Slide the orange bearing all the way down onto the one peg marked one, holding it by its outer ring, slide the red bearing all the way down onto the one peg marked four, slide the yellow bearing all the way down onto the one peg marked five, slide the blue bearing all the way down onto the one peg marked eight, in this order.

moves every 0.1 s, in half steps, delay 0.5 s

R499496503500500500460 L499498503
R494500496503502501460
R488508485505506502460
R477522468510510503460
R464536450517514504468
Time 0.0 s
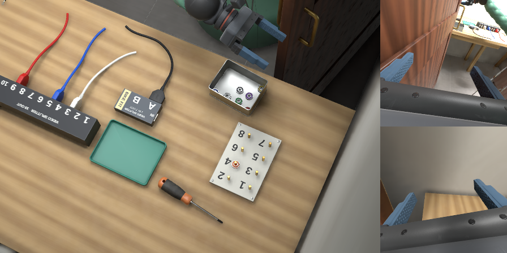C569 R527850432581524447458461418110e417879560 L623862597457526413410500544110e563904720

R452544437523518504500
R447548428524522506500
R446550426524524508500e508496460
R446552426526524507500e506492455
R446552426526524507500e509494451
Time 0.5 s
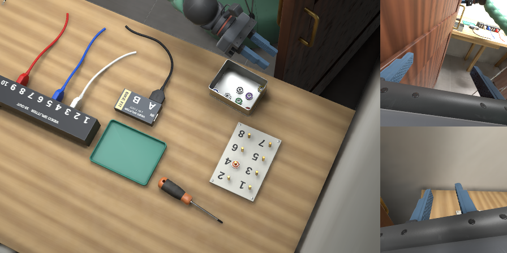C569 R523855425577530444453466418032e418879557 L623862597457526413410499544110e563904720

R446550426524522508500e512494448
R451554427524524508500e515492445
R459560428527524509500
R474568433527524509500
R490570440524524508500
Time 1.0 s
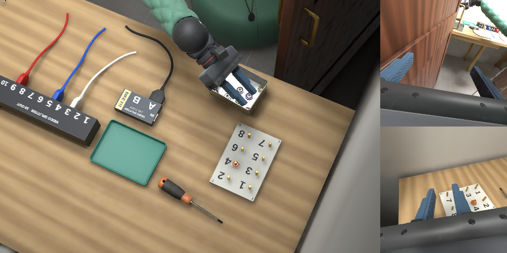C569 R507871402561550438437484424032e421878547 L623862597457526413410499544110e563904720

R501564452522520507500e556518451
R508554465517516506500e583538466
R511540479512512504500e586544480
R510524488508508503500e566532488
R505510496e538516492 L500498504
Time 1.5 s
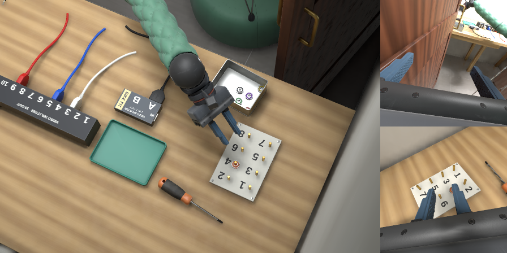C569 R499888385546566441424496435032e427877531 L623862597457526413410499544110e563904720

hold
R499496503500502500500
hold
R501496502500500500500
R502502499e511504496
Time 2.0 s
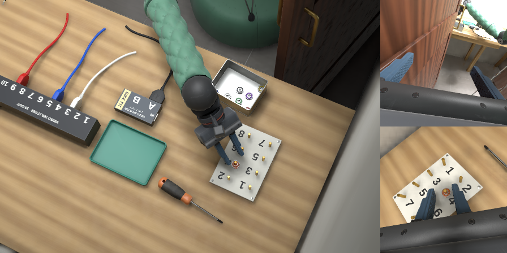C569 R501898379539574445418500443032e444886526 L623862597457526413410499544110e563904720

R503510497e526512496
R504522494e542522499
R504530494e559528503
R503528497500500500500e558526506
R500518500e545520504
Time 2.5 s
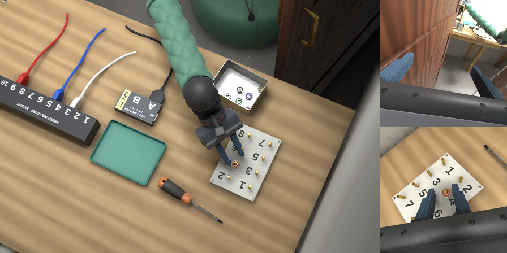C569 R502899378538574444418500443032e445886526 L623862597458526413410499544110e563904720

R499510503e529512502
R500504504
hold
hold
R499498503500500500468
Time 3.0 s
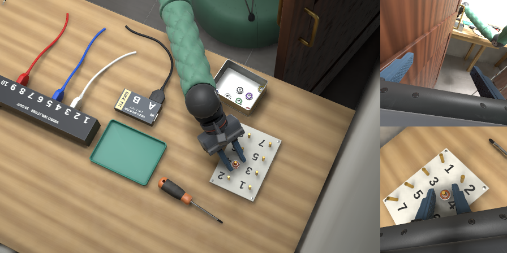C569 R502906376538574445418500443032e458892528 L623862597457526413410499544110e563904720

hold
hold
hold
R501496502
R501488502
R501478502
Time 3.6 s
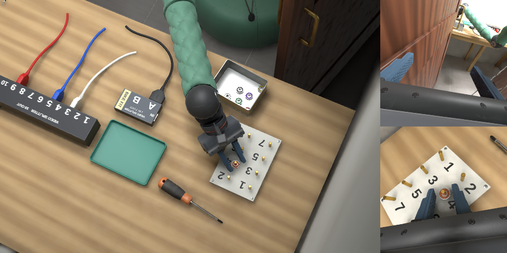C569 R503907377539574445418500443023e459893528 L623862597458526413410499544110e563904720

R501468502
R499464503
R499464503e510498488
R502468499e525504486
R510472488500496500500e539502474
R517480472500492500500e532492460
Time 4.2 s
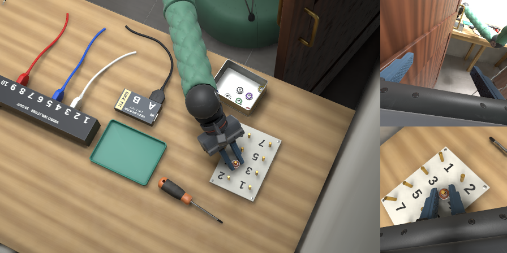C569 R503904377538574445418500443021e459893527 L623862597457526413410499544110e563904720

R525488454500488500500
R530498444500488500500
R529502448500490500500
R524504461498492501500
R515504477498494501500
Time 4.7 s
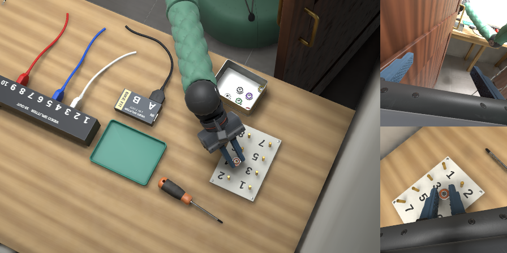C569 R504897374540574446419500441020e465892522 L623862597457526413410499544110e563904720

R508504488500496500500
hold
hold
hold
R501496502
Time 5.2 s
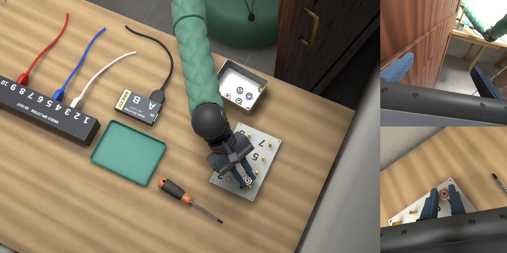C569 R511899361544574450425500434020e469887510 L623862597457526413410499544110e563904720

hold
R501494504
R500492504
hold
hold
hold
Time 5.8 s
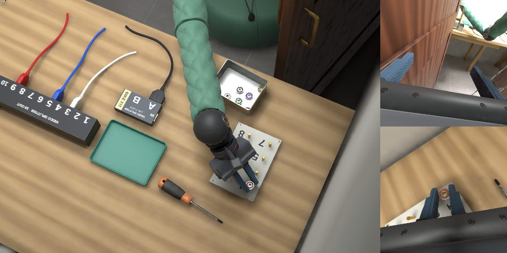C569 R512900360545574450426500433020e469886509 L623862597458526413410499544110e563904720

R499498503
R499502503
R501504502
R501502502
R499500503
R499500503
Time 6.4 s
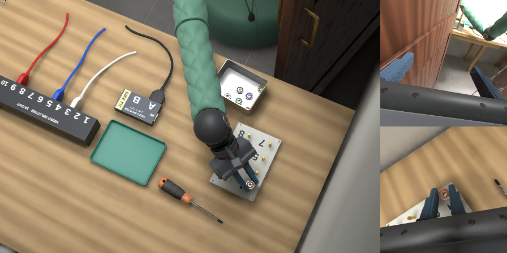C569 R512899360545574450426500433020e469886509 L623862597457526413410499544110e563904720

R499502503
R500502504
R500500504
hold
hold
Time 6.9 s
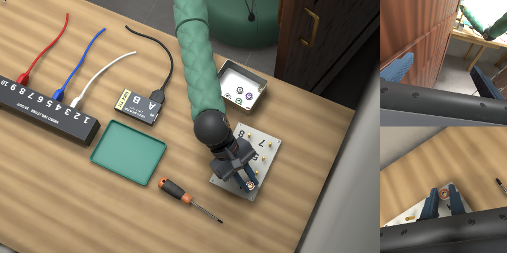C569 R512901360545574450426500433020e469887509 L623862597457526413410499544110e563904720

hold
R501508502
R501518502
R499520503
R499516503e498498501
R499510503
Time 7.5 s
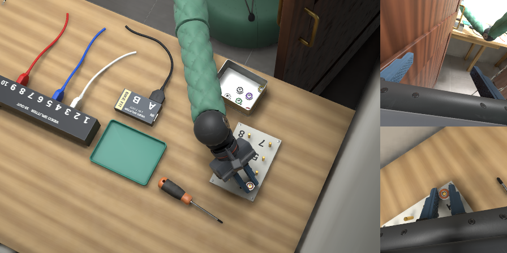C569 R512902360545574450426500433020e469887510 L623862597457526413410499544110e563904721

hold
hold
R501496504
R501494502500500500511
hold
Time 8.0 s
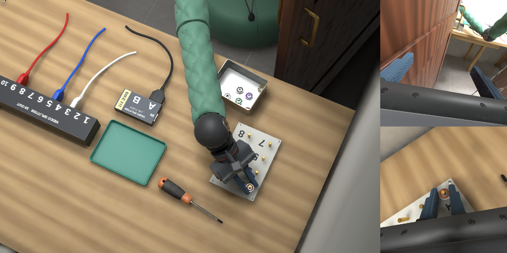C569 R512907360545574450426500433021e469887510 L623862597457526413410499544110e563904721

hold
hold
R500492504
R500484504
R500470504500498500500
R498444507501494502500
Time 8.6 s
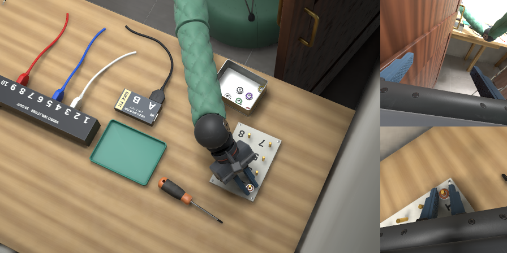C569 R512907360545574450426500433031e470887510 L623862597457526413410499544110e563904720

R496426519504492505469
R492440552504490505500
R489470588504488505500e459512544
R485490606504488505500e453520561
R485494606504490505500
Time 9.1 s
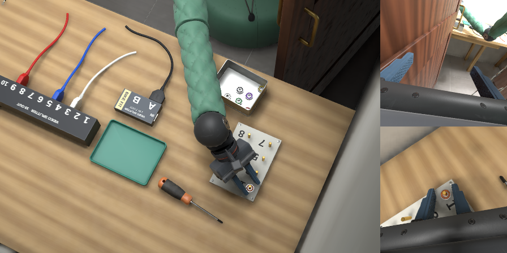C569 R512899361546575452428500431032e468886509 L623862597457526413410499544110e563904721

R485500606507490506500
R485500606507488506500
R486500604506488504500
R486500604506488504500e461510566
R486498602506490504500e460506564
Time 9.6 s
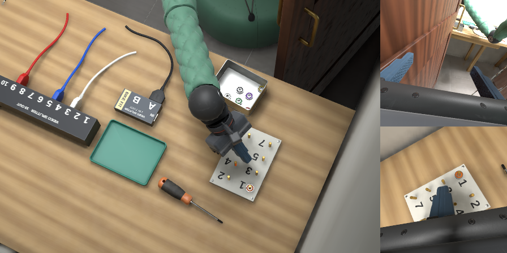C569 R509893382546579458434499425000e458889521 L623862597458526413410500544110e563904721

R485498596504490505500
R488498580503492503500
R491500561503494503500
R496500545503494503500
R497498527
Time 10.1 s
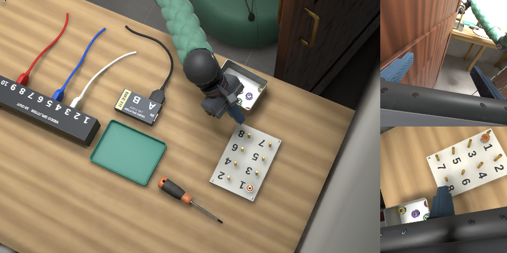C569 R505893409545583467441499419000e448893540 L623862597457526413410499544110e563904720

R497498514
hold
hold
hold
R504504500508500510500
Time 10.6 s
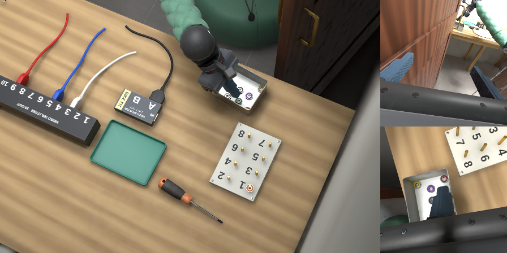C569 R503893424544585471446499416000e443894550 L623862597457526413410499544110e563904720

R510514498514500520500
R513520495516500526500
R513522495518500530500e484470436
R511522496518500531500
R511522496521500533500
R512522498520500531500
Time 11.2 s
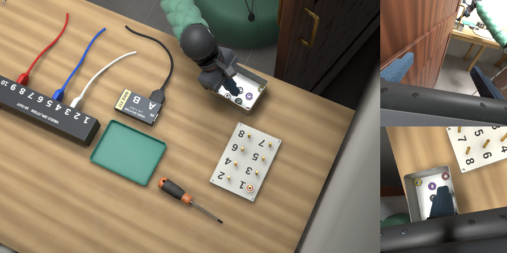C569 R504895424540588474446500416000e442892546 L623862597458526413410499544110e563904720

R511520496520498531500
R509522496518500530500
R509522496513500523500
R504522500507500512500e506488472
R501518502
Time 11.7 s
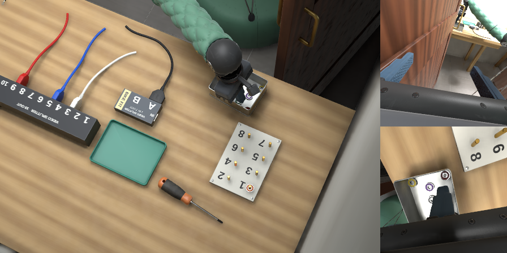C569 R508903422511599493446500416000e440885529 L623862597457526413410499544110e563904720

R502508512500500500500
R508504521
R509506524
R510506526
R509506529
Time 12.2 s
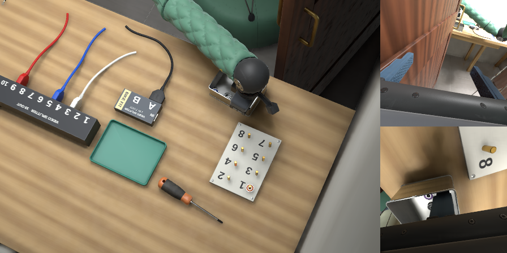C569 R509909420494600504446500416000e442881520 L623862597457526413410499544110e563904720

R510506531
R509506529
R507504525
R505498518498500494500e494504513
R502490510493498488529
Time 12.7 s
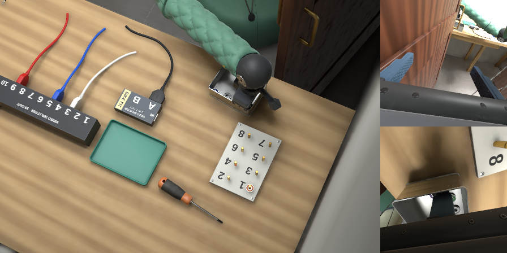C569 R511909425494600503446500416000e442883523 L623862597457526413410499544110e563904720

R501488502488498481500
R503488497486500475500
R504490494484500474500
R506492493483500472500
R505492492483500472500
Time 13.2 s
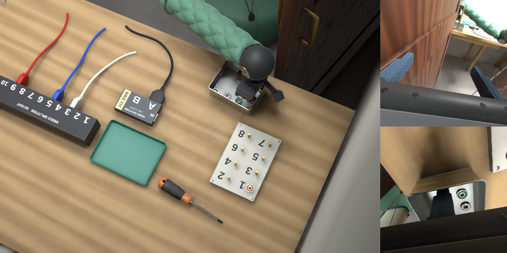C569 R513909430497600501446500416000e441884527 L623862597457526413410499544110e563904720

R503492492483500472500e507520547
R504492494483500472500e509518546
R504492494482500475500e513520546
R504494494486502480500e514516537
R504496499490502485500
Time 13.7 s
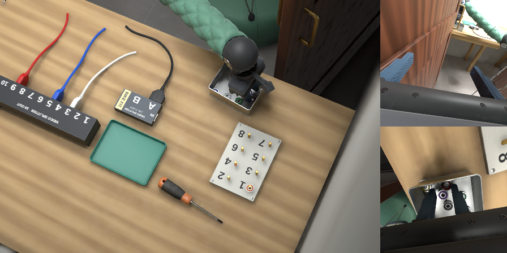C569 R514907428520597488447500416029e443890540 L623862597457526413410499544110e563904720

R500496500
hold
hold
R500502500
R502510499
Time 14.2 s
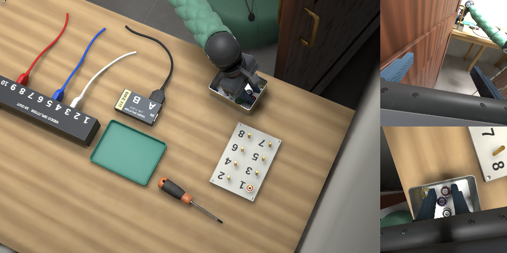C569 R516906426541587474446500416029e445894551 L623862597457526413410499544110e563904720

R503512501
R501510502
R499506503
R499502503
hold
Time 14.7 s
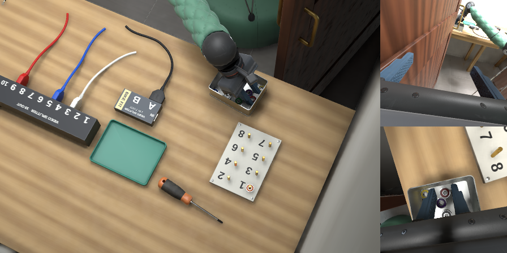C569 R515907425542587473446500416029e446895551 L623862597457526413410499544110e563904720

R499496503499500498471
hold
hold
hold
R501494502
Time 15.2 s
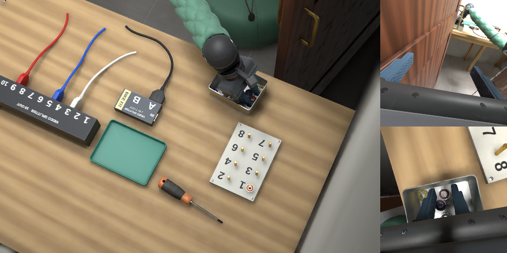C569 R516910425542587473446500416029e446895552 L623862597457526413410499544110e563904720

R500482504
R498464507
R498438507
R496418501500502500500e489488466
R488430468500506500500
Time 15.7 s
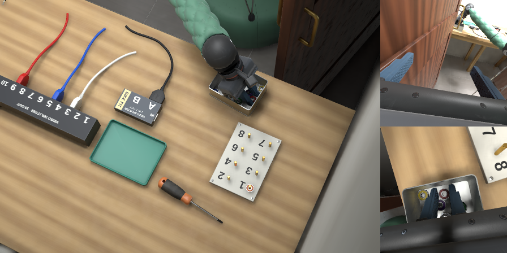C569 R516909425543586473446500416021e446895552 L623862597457526413410499544110e563904720

R482456430500510500500
R476480404500512500500
R473496397501510502500e514478424
R474502399498510501500e513476427
R473500401498512501500e516476430
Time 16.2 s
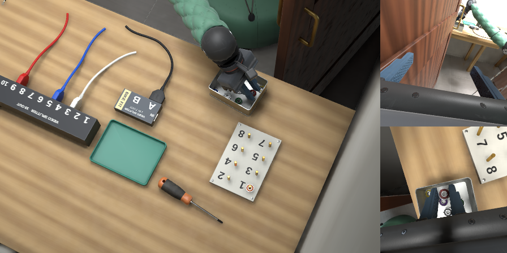C569 R514895423542586472444500417021e445893546 L623862597458526413410499544110e563904720

R474500405498512501500e519476433
R476502411498510501500e518474435
R480514426498508501500
R484524448498506501500
R490522469498506501500
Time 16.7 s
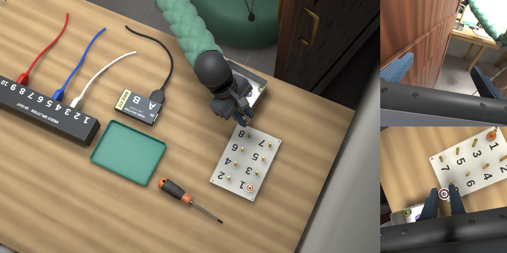C569 R508894395539587469436501423021e449888525 L623862597457526413410499544110e563904720

R494514485
R499506496
hold
hold
hold
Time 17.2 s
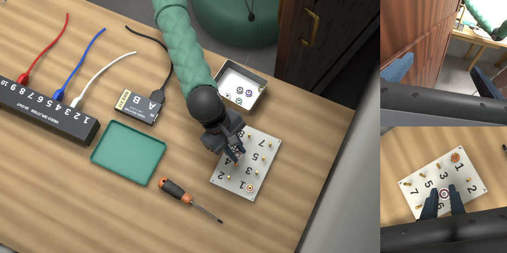C569 R503898378537587466431501427021e453884514 L623862597457526413410499544110e563904721

hold
hold
hold
R497496503
hold
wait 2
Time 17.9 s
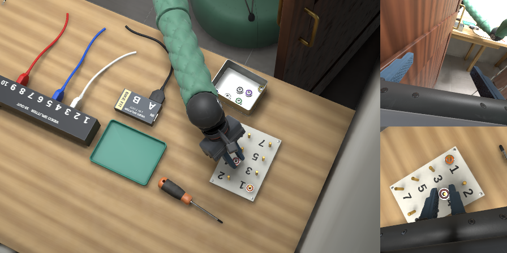C569 R503900377536587465431500428021e454884514 L623862597457526413410499544110e563904720

R501498502
R501502502
hold
R500500504
R499502503
R499502503
R499502503
R499502503
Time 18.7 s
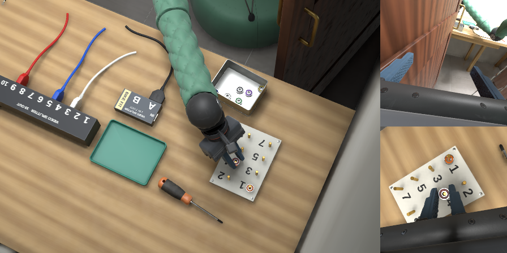C569 R503901377536587465431500428021e454884514 L623862597457526413410499544110e563904720

hold
hold
R501496502
hold
hold
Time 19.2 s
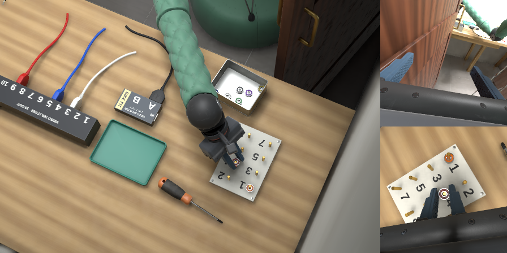C569 R503902377536587465431500428021e454884515 L623862597457526413410499544110e563904721

hold
R499506503
R500518504
R500522504
R499518503
R499510503
hold
R500500504
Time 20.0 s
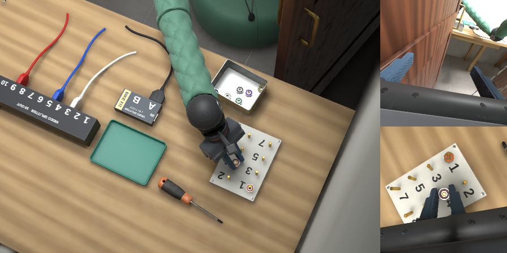C569 R503904377536587465431500428021e455885516 L623862597457526413410499544110e563904721

hold
hold
R499498503
R499496503500500500510
hold
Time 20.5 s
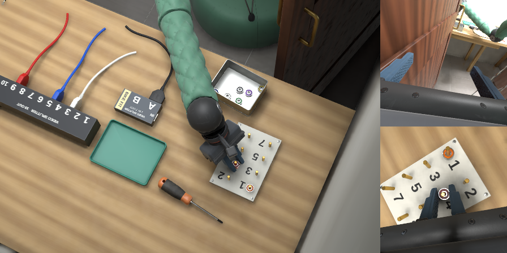C569 R503907377536586465431500428021e455885516 L623862597457526413410499544110e563904720

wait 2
R500492504
R501482504
R500466504500498500500e491490488
R501440513500496500500e483486489
R503424531499492498469e480490497
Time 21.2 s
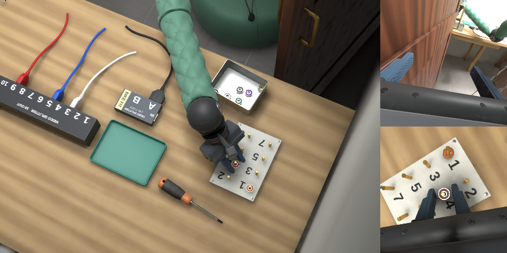C569 R503907377536587465431500428031e455886516 L623862597457526413410499544110e563904720

R510444565499490498500e481508529
R516474597499490498500e481524561
R517492611499490498500e481530578
R517496616499490498500e480528583
R517498616499490498500e481526584
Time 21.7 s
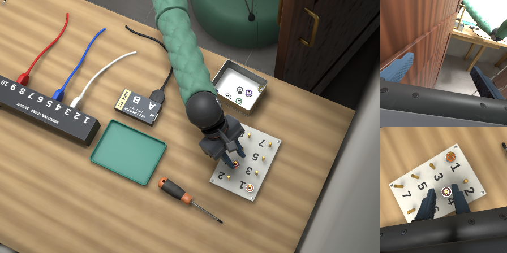C569 R503897380537586466433500426031e452884516 L623862597457526413410499544110e563904721

R517500611499490498500e485522583
R517500611499490498500e485520583
R516498603499492498500e486516576
R513498589501494497500e488510564
R510498571501494497500
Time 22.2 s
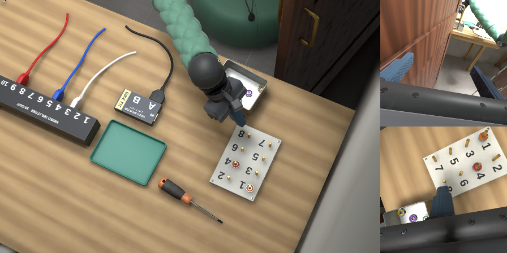C569 R507893407541585468439500420000e446891536 L623862597457526413410499544110e563904720

R508498548
R503500531500496500500
R501498515
hold
hold
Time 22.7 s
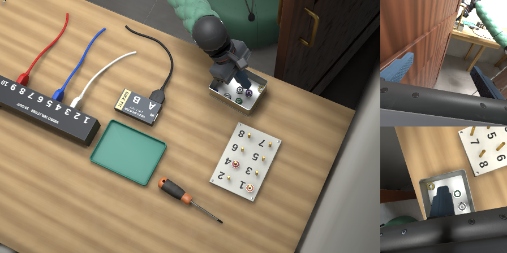C569 R511893432544585471445500417000e442894556 L623862597457526413410499544110e563904720

R503504501506500510500
R509514501512500521500
R513520499519500527500
R512522498520500531500
R510522498518500531500
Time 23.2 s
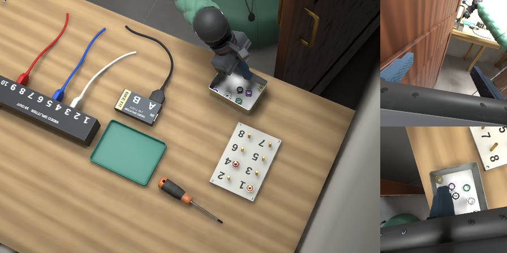C569 R512894436545585471446500416000e442895559 L623862597457526413410499544110e563904720

R511522500518500531500e498476428
R511522500520500531500e503474424
R511522500520500531500e511476427
R508522499517500528500e515482439
R506522500513500523500e516486451
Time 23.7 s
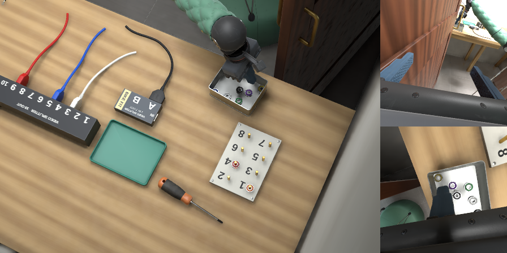C569 R515900435523596486446500416000e440890543 L623862597457526413410499544110e563904720

R505522502508500514500e512494474
R501518504e506500493
R493510498e499500498
R486506492e497498497
R482506487e496496495
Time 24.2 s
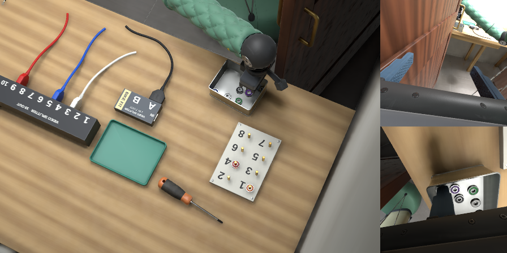C569 R517907434496600502446500416000e442885527 L623862597457526413410499544110e563904720

R479506484e494494496
R480506486e494494496
R483504489500502500500e495496498
R488498496496502495500
R494492500491500488529
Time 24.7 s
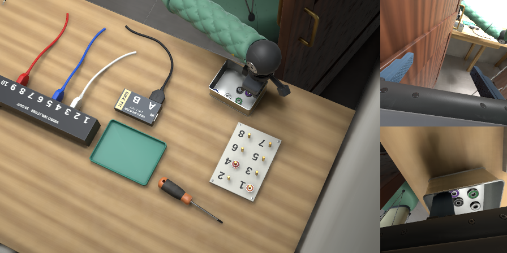C569 R516909432494600504446500416000e442884525 L623862597458526413410499544110e563904720

R503488501487500482500
R507486502485500478500
R510490505484500474500
R511492502483500472500
R511492500481500473500e505522552
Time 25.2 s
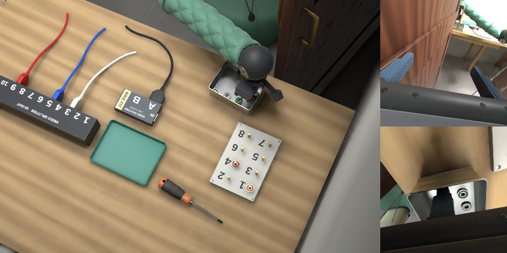C569 R513909430501600500446500416008e440884527 L623862597457526413410499544110e563904720

R511492500482500475500e504520550
R510492503483500472500e510522554
R507492502484500474500e514522553
R507494502485500478500e515518544
R505494502490500485500
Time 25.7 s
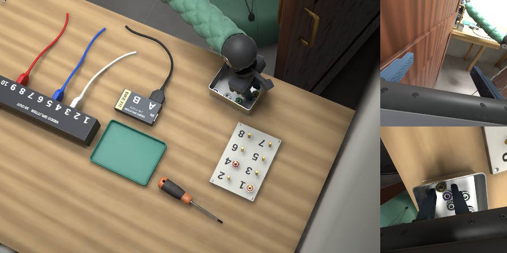C569 R515907429522597486446500416029e442890540 L623862597457526413410499544110e563904720

R503496503495500491500
hold
hold
hold
R500502500
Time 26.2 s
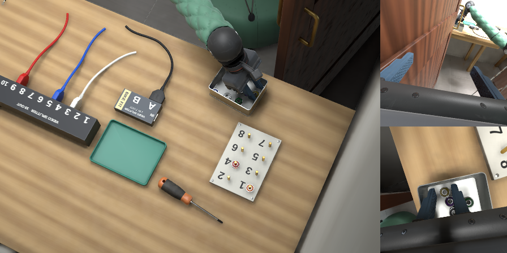C569 R518906429541587474446500416029e444895553 L623862597457526413410499544110e563904720

R500510500
R501512502
R501510502
R499506503
R499502503
hold
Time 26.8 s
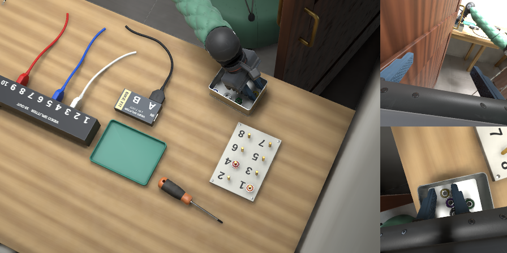C569 R518907429542587473446500416029e445895554 L623862597457526413410499544110e563904720

R499498503500500500471
hold
hold
hold
hold
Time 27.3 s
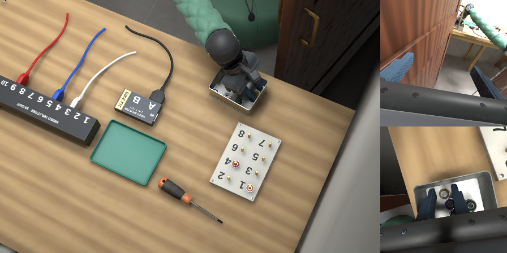C569 R518910429542587473446500416029e445896554 L623862597457526413410499544110e563904720

hold
R501494502
R499482503
R496464501
R492436501e488488479
R492418495498502501500e486484465
R498426467500506500500
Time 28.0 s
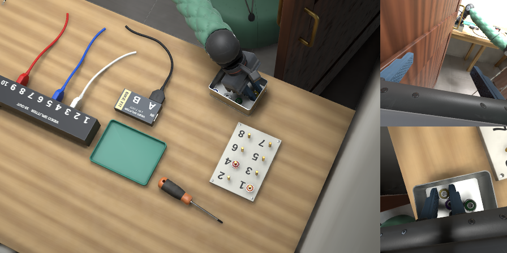C569 R518910429542587473446500416021e445896554 L623862597457526413410499544110e563904720

R507448433500508500500
R510474408500510500500
R512492397500510500500e534484414
R512500397498510501500e533482419
R511500395498510501500e536480420
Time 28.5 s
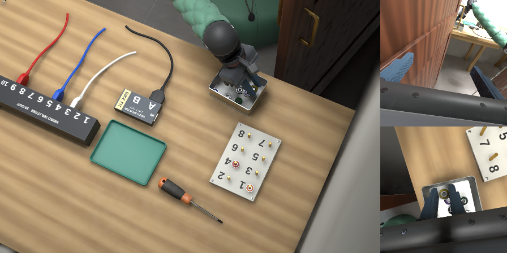C569 R517893424541587472444500417021e444893547 L623862597458526413410499544110e563904720

R511502401497510499500e537480424
R509506411498510501500
R508518431498508501500
R505526451498506501500
R503526473
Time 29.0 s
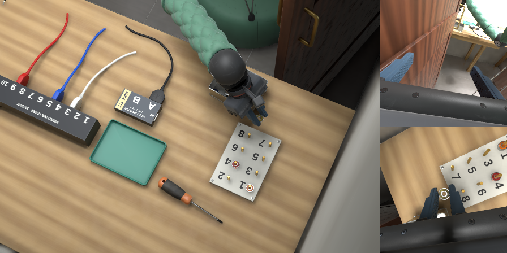C569 R520893398539587469437501422021e453889524 L623862597457526413410499544110e563904720

R500516489498504501500
R499506498
hold
hold
R501500502
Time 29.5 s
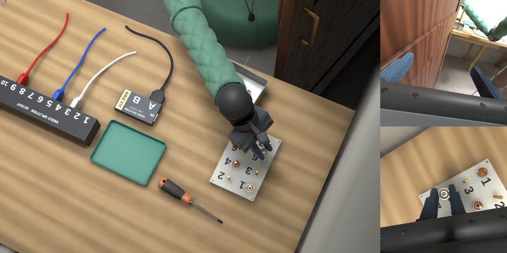C569 R522898381537587467433500426021e460886513 L623862597457526413410499544110e563904721

R501504502
R501504502
R499502503
R499500503
R499500503
R499502503
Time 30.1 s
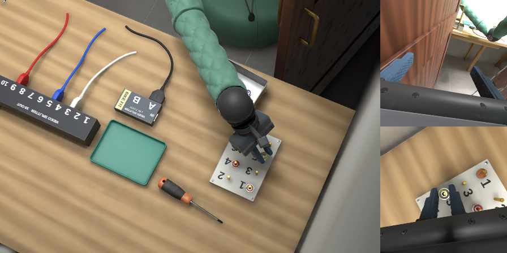C569 R522900380536587466432500427021e461886513 L623862597457526413410499544110e563904721

R499504503
R501504502
hold
hold
R499506503
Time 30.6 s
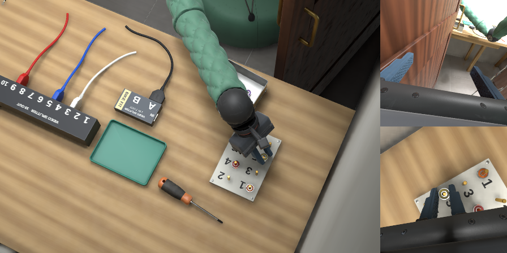C569 R522901380536587466432500427021e461886514 L623862597457526413410499544110e563904721

R499516503
R501522502e501500502
R501518502
hold
R500500504
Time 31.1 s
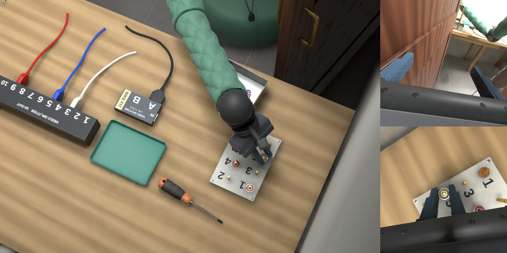C569 R522903380536587466432500427021e461887514 L623862597457526413410499544110e563904720

hold
hold
R499498503
R499496503500500500510
hold
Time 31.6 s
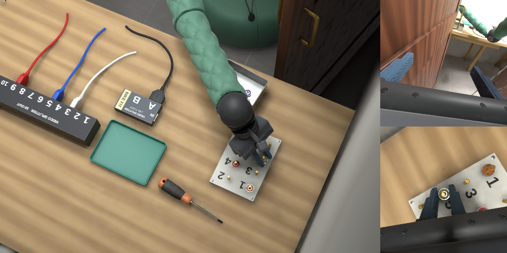C569 R522907380536586465431500427021e461887515 L623862597457526413410499544110e563904721

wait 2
R501494504
R501482504500498500500
R500464504
R494438513499496498500
R487426528499492498469
R471444558499492498500e459500528
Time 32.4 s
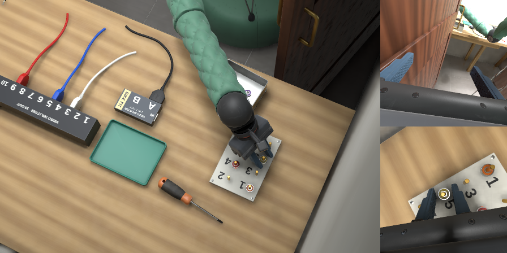C569 R522907380536587465431500427031e461887515 L623862597457526413410499544110e563904721

R459476589499492498500e449512562
R452494604499492498500e450520581
R450498605499492498500e452518587
R450500605500490500500
R452500604500490500500
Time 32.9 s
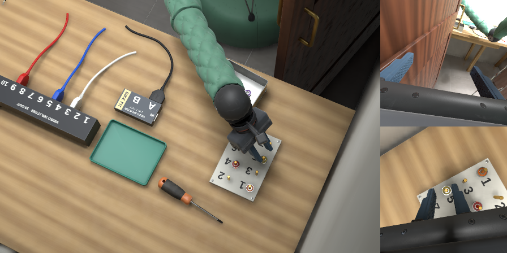C569 R519894386539586467435500424025e456886517 L623862597457526413410499544110e563904721

R453500601499492498500
R456500596499492498500e462504590
R462498581501494497500e466500573
R469500565502494499500
R479500547
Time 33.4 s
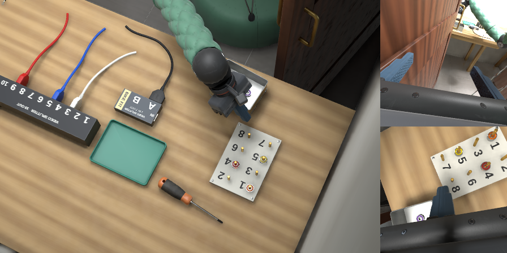C569 R507893411542585469441499419000e443891541 L623862597457526413410499544110e563904720

R489498528500498500500
R493498516
hold
hold
hold
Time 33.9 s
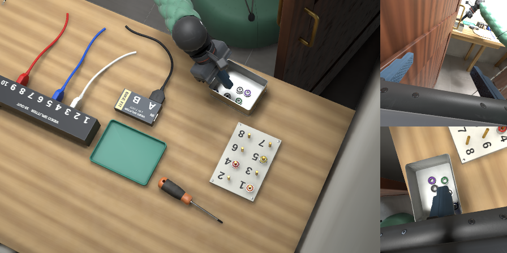C569 R497894432544585471445500416000e435891560 L623862597457526413410499544110e563904720

R496508501505500509500
R491518499511500517500
R488526496516500524500
R488530496517500528500
R486532497518500530500
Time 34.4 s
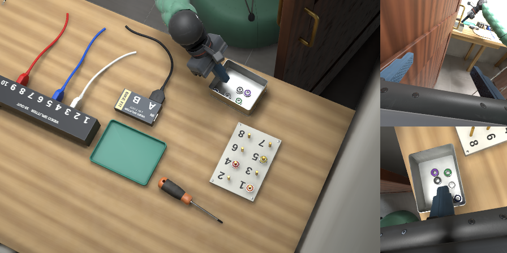C569 R496894434545585471446500416000e435891562 L623862597457526413410499544110e563904720

R484532498517500528500e478472448
R487530499516500524500e481474456
R489528500512500519500
R492524501
R499516503
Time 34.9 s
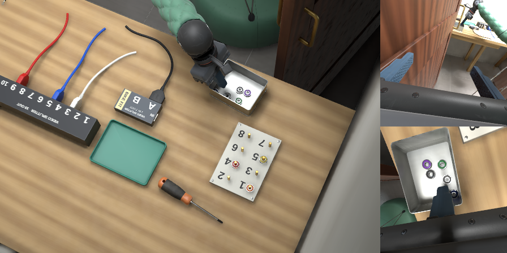C569 R493903433523596486446500416000e430886551 L623862597457526413410499544110e563904720

R510508509
R520508514
R525508516
R529508519
R531508518
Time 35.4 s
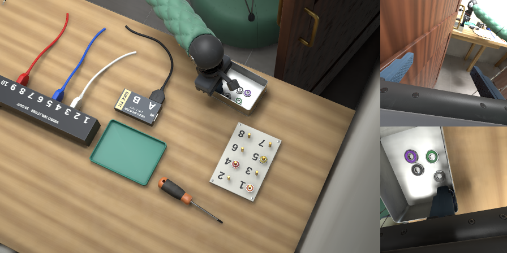C569 R491909432512599492446500416000e427883545 L623862597457526413410499544110e563904720

R531508518
R531508520e509508501
R531508520
R528508517
R525506516
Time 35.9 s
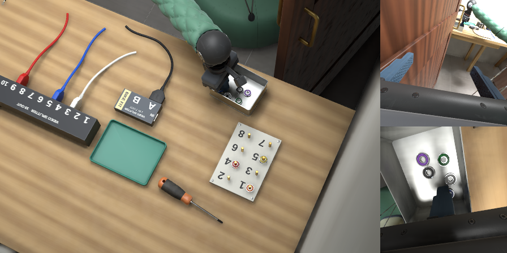C569 R498909436511599492446499416000e430884545 L623862597457526413410499544110e563904720

R515500511498502494500
R505492507494508490500
R499490503490512485500
R496488500484514480529
R493490498483518479500
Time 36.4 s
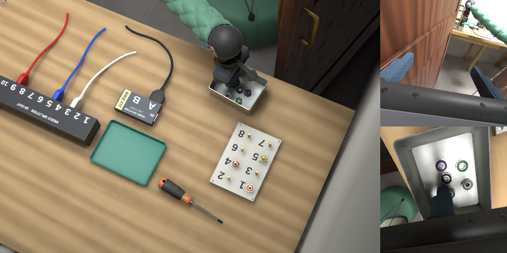C569 R504909439511599492446499416000e432886545 L623862597458526413410499544110e563904720

R492490497484518480500e547534561
R493490494482516481500e574546564
R494492496482516481500e589550564
R495496498485514484500e579540551
R496494500489510489500e558526534
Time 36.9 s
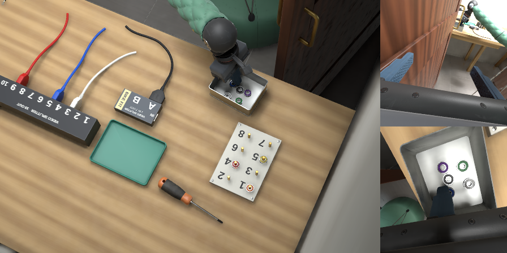C569 R504907439523595480436499423012e436892557 L623862597457526413410499544110e563904720

R496496501495506493500
hold
hold
hold
hold
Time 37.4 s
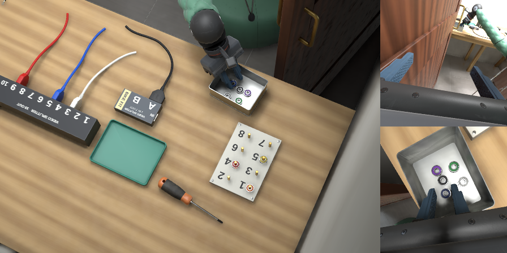C569 R502906437534587464427500432029e455902571 L623862597457526413410499544110e563904720

hold
R501496502
R501496502
R501496502
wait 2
R501504502
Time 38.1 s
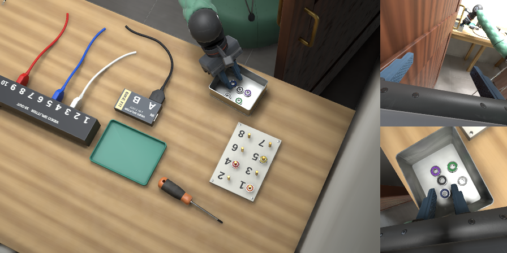C569 R502906437534587463426501432029e456902572 L623862597457526413410499544110e563904720

R501510502
R499512503
R499510503498500501500
R499506503
R501502502
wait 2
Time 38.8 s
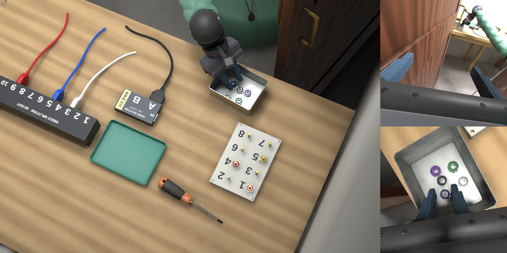C569 R502908437534587463426501432029e457903573 L623862597457526413410499544110e563904720

R499498503500500500471
hold
hold
hold
hold
hold
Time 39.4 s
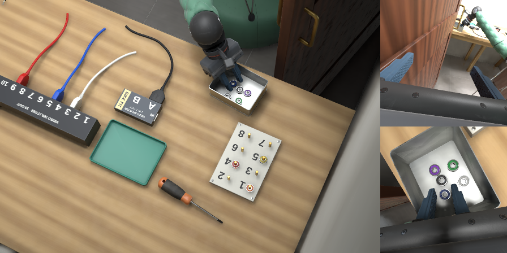C569 R502910437534586463426500432029e457903573 L623862597457526413410499544110e563904720

R499490503
R500474500
R501450497
R502424493500502500500
R508426471e499492436
R518448435500502500500e507490412
R523478410500504500500e520490400
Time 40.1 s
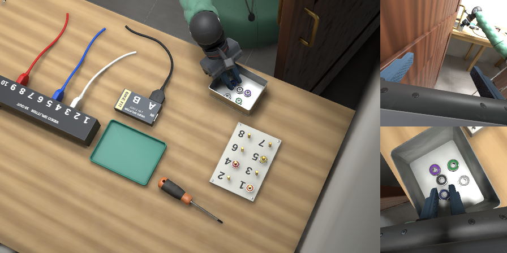C569 R502909437534587463426500433021e457903573 L623862597457526413410499544110e563904720

R525494398e529490401
R524500401498504501500e537490411
R524498407e574500420
R521504421498504501500e574500435
R518514440
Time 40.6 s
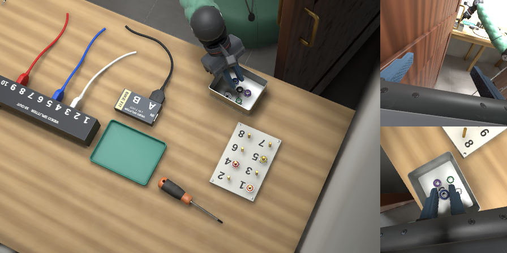C569 R506894424533587463425500434021e459901554 L623862597458526413410499544110e563904720

R511518457
R505518474
R502508489
hold
R501498502
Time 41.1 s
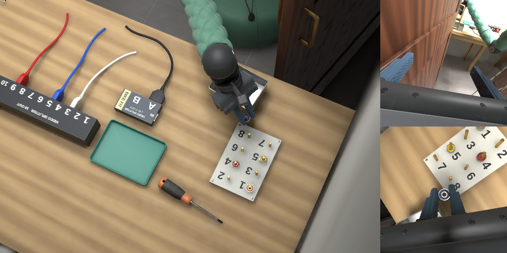C569 R511896402532587462423500436021e472899534 L623862597457526413410499544110e563904720

hold
hold
hold
hold
R495496504
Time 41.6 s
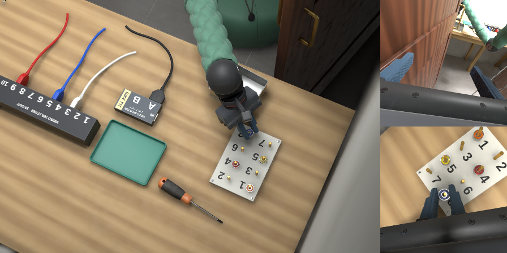C569 R513900396532587461423500436021e473899532 L623862597458526413410499544110e563904721

hold
hold
hold
R501498502
R503502501
R501504502
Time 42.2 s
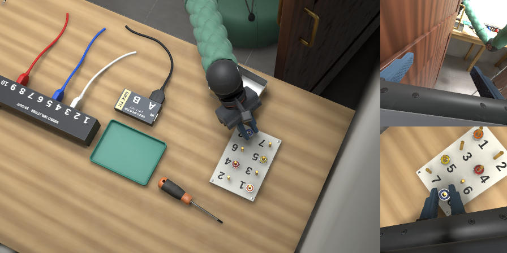C569 R512900396531587461423500436021e473899532 L623862597457526413410499544110e563904720

R501502502
R499500503
R499502503
R499504503
R501502502
R501500502
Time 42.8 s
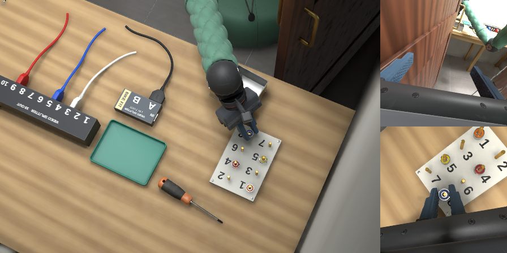C569 R513901396531587461423500436021e473899533 L623862597457526413410499544110e563904720

hold
hold
hold
hold
hold
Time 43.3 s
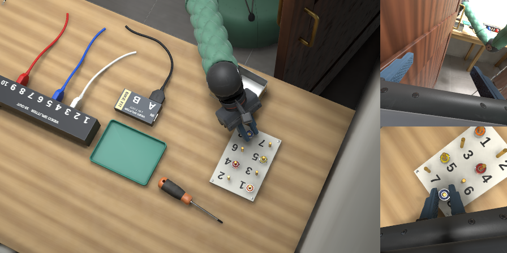C569 R512903396531587461423500436021e474899533 L623862597457526413410499544110e563904721

hold
hold
R501506504
R501516504
R501522502
R501520504
R501510504
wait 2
R501498502
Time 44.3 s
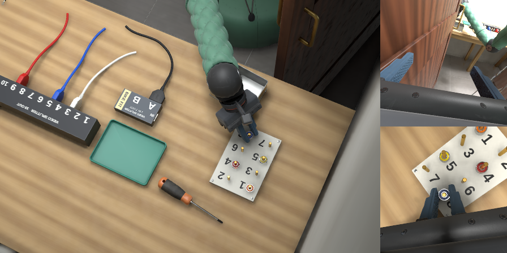C569 R513906396531587461423499436021e474900534 L623862597457526413410499544110e563904720

R501496502502500499510
hold
hold
hold
R500494504
R499486503e494498496
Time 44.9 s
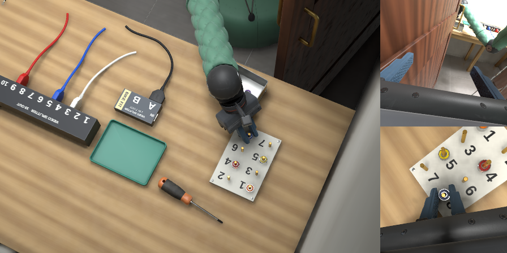C569 R513907396532587462423500436021e475900535 L623862597457526413410499544110e563904720

R499474503497502499500e495498493
R499450503494506496500e519502495
R498430505492510495500e558510499
R493416516489514494500e559512508
R485414527489516494500e561514515
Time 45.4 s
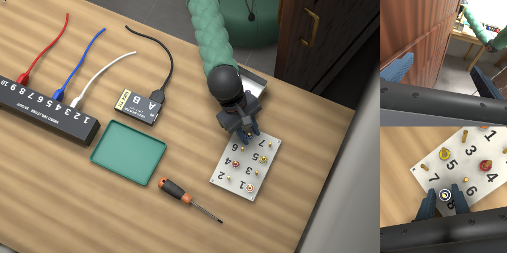C569 R513907396532587462423500436031e474900534 L623862597457526413410499544110e563904720

R478422538489514494500e568516521
R478436543491512493500e551514526
R478450538492510495500e522510524
R482462531494508496500e507506519
R487474522497506497500
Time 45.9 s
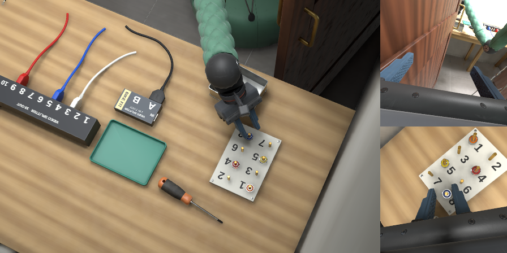C569 R511892398532583453418499443031e485902537 L623862597457526413410499544110e563904720

R492482514497504499500
R497488508
hold
hold
hold
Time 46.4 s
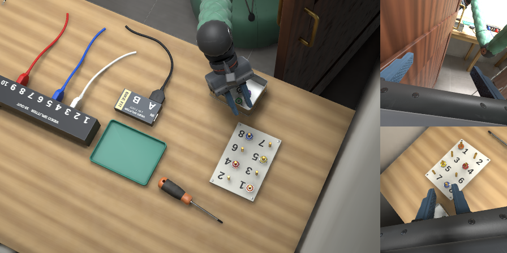C569 R506878407531577444412500452031e492905542 L623862597458526413410499544110e563904720

hold
hold
hold
R499496503
hold
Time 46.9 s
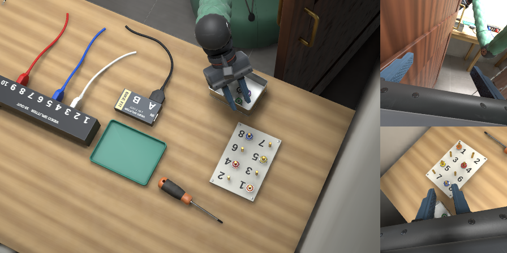C569 R506876408530577443412500453031e492905543 L623862597457526413410499544110e563904720

hold
hold
hold
hold
hold
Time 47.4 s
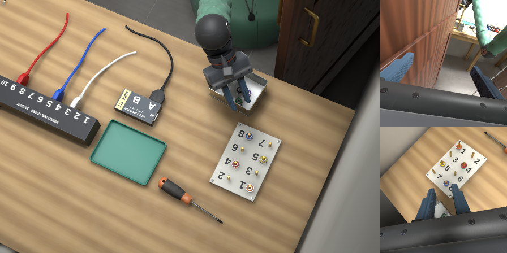C569 R506876408530577443412500453031e492905543 L623862597457526413410499544110e563904720

done
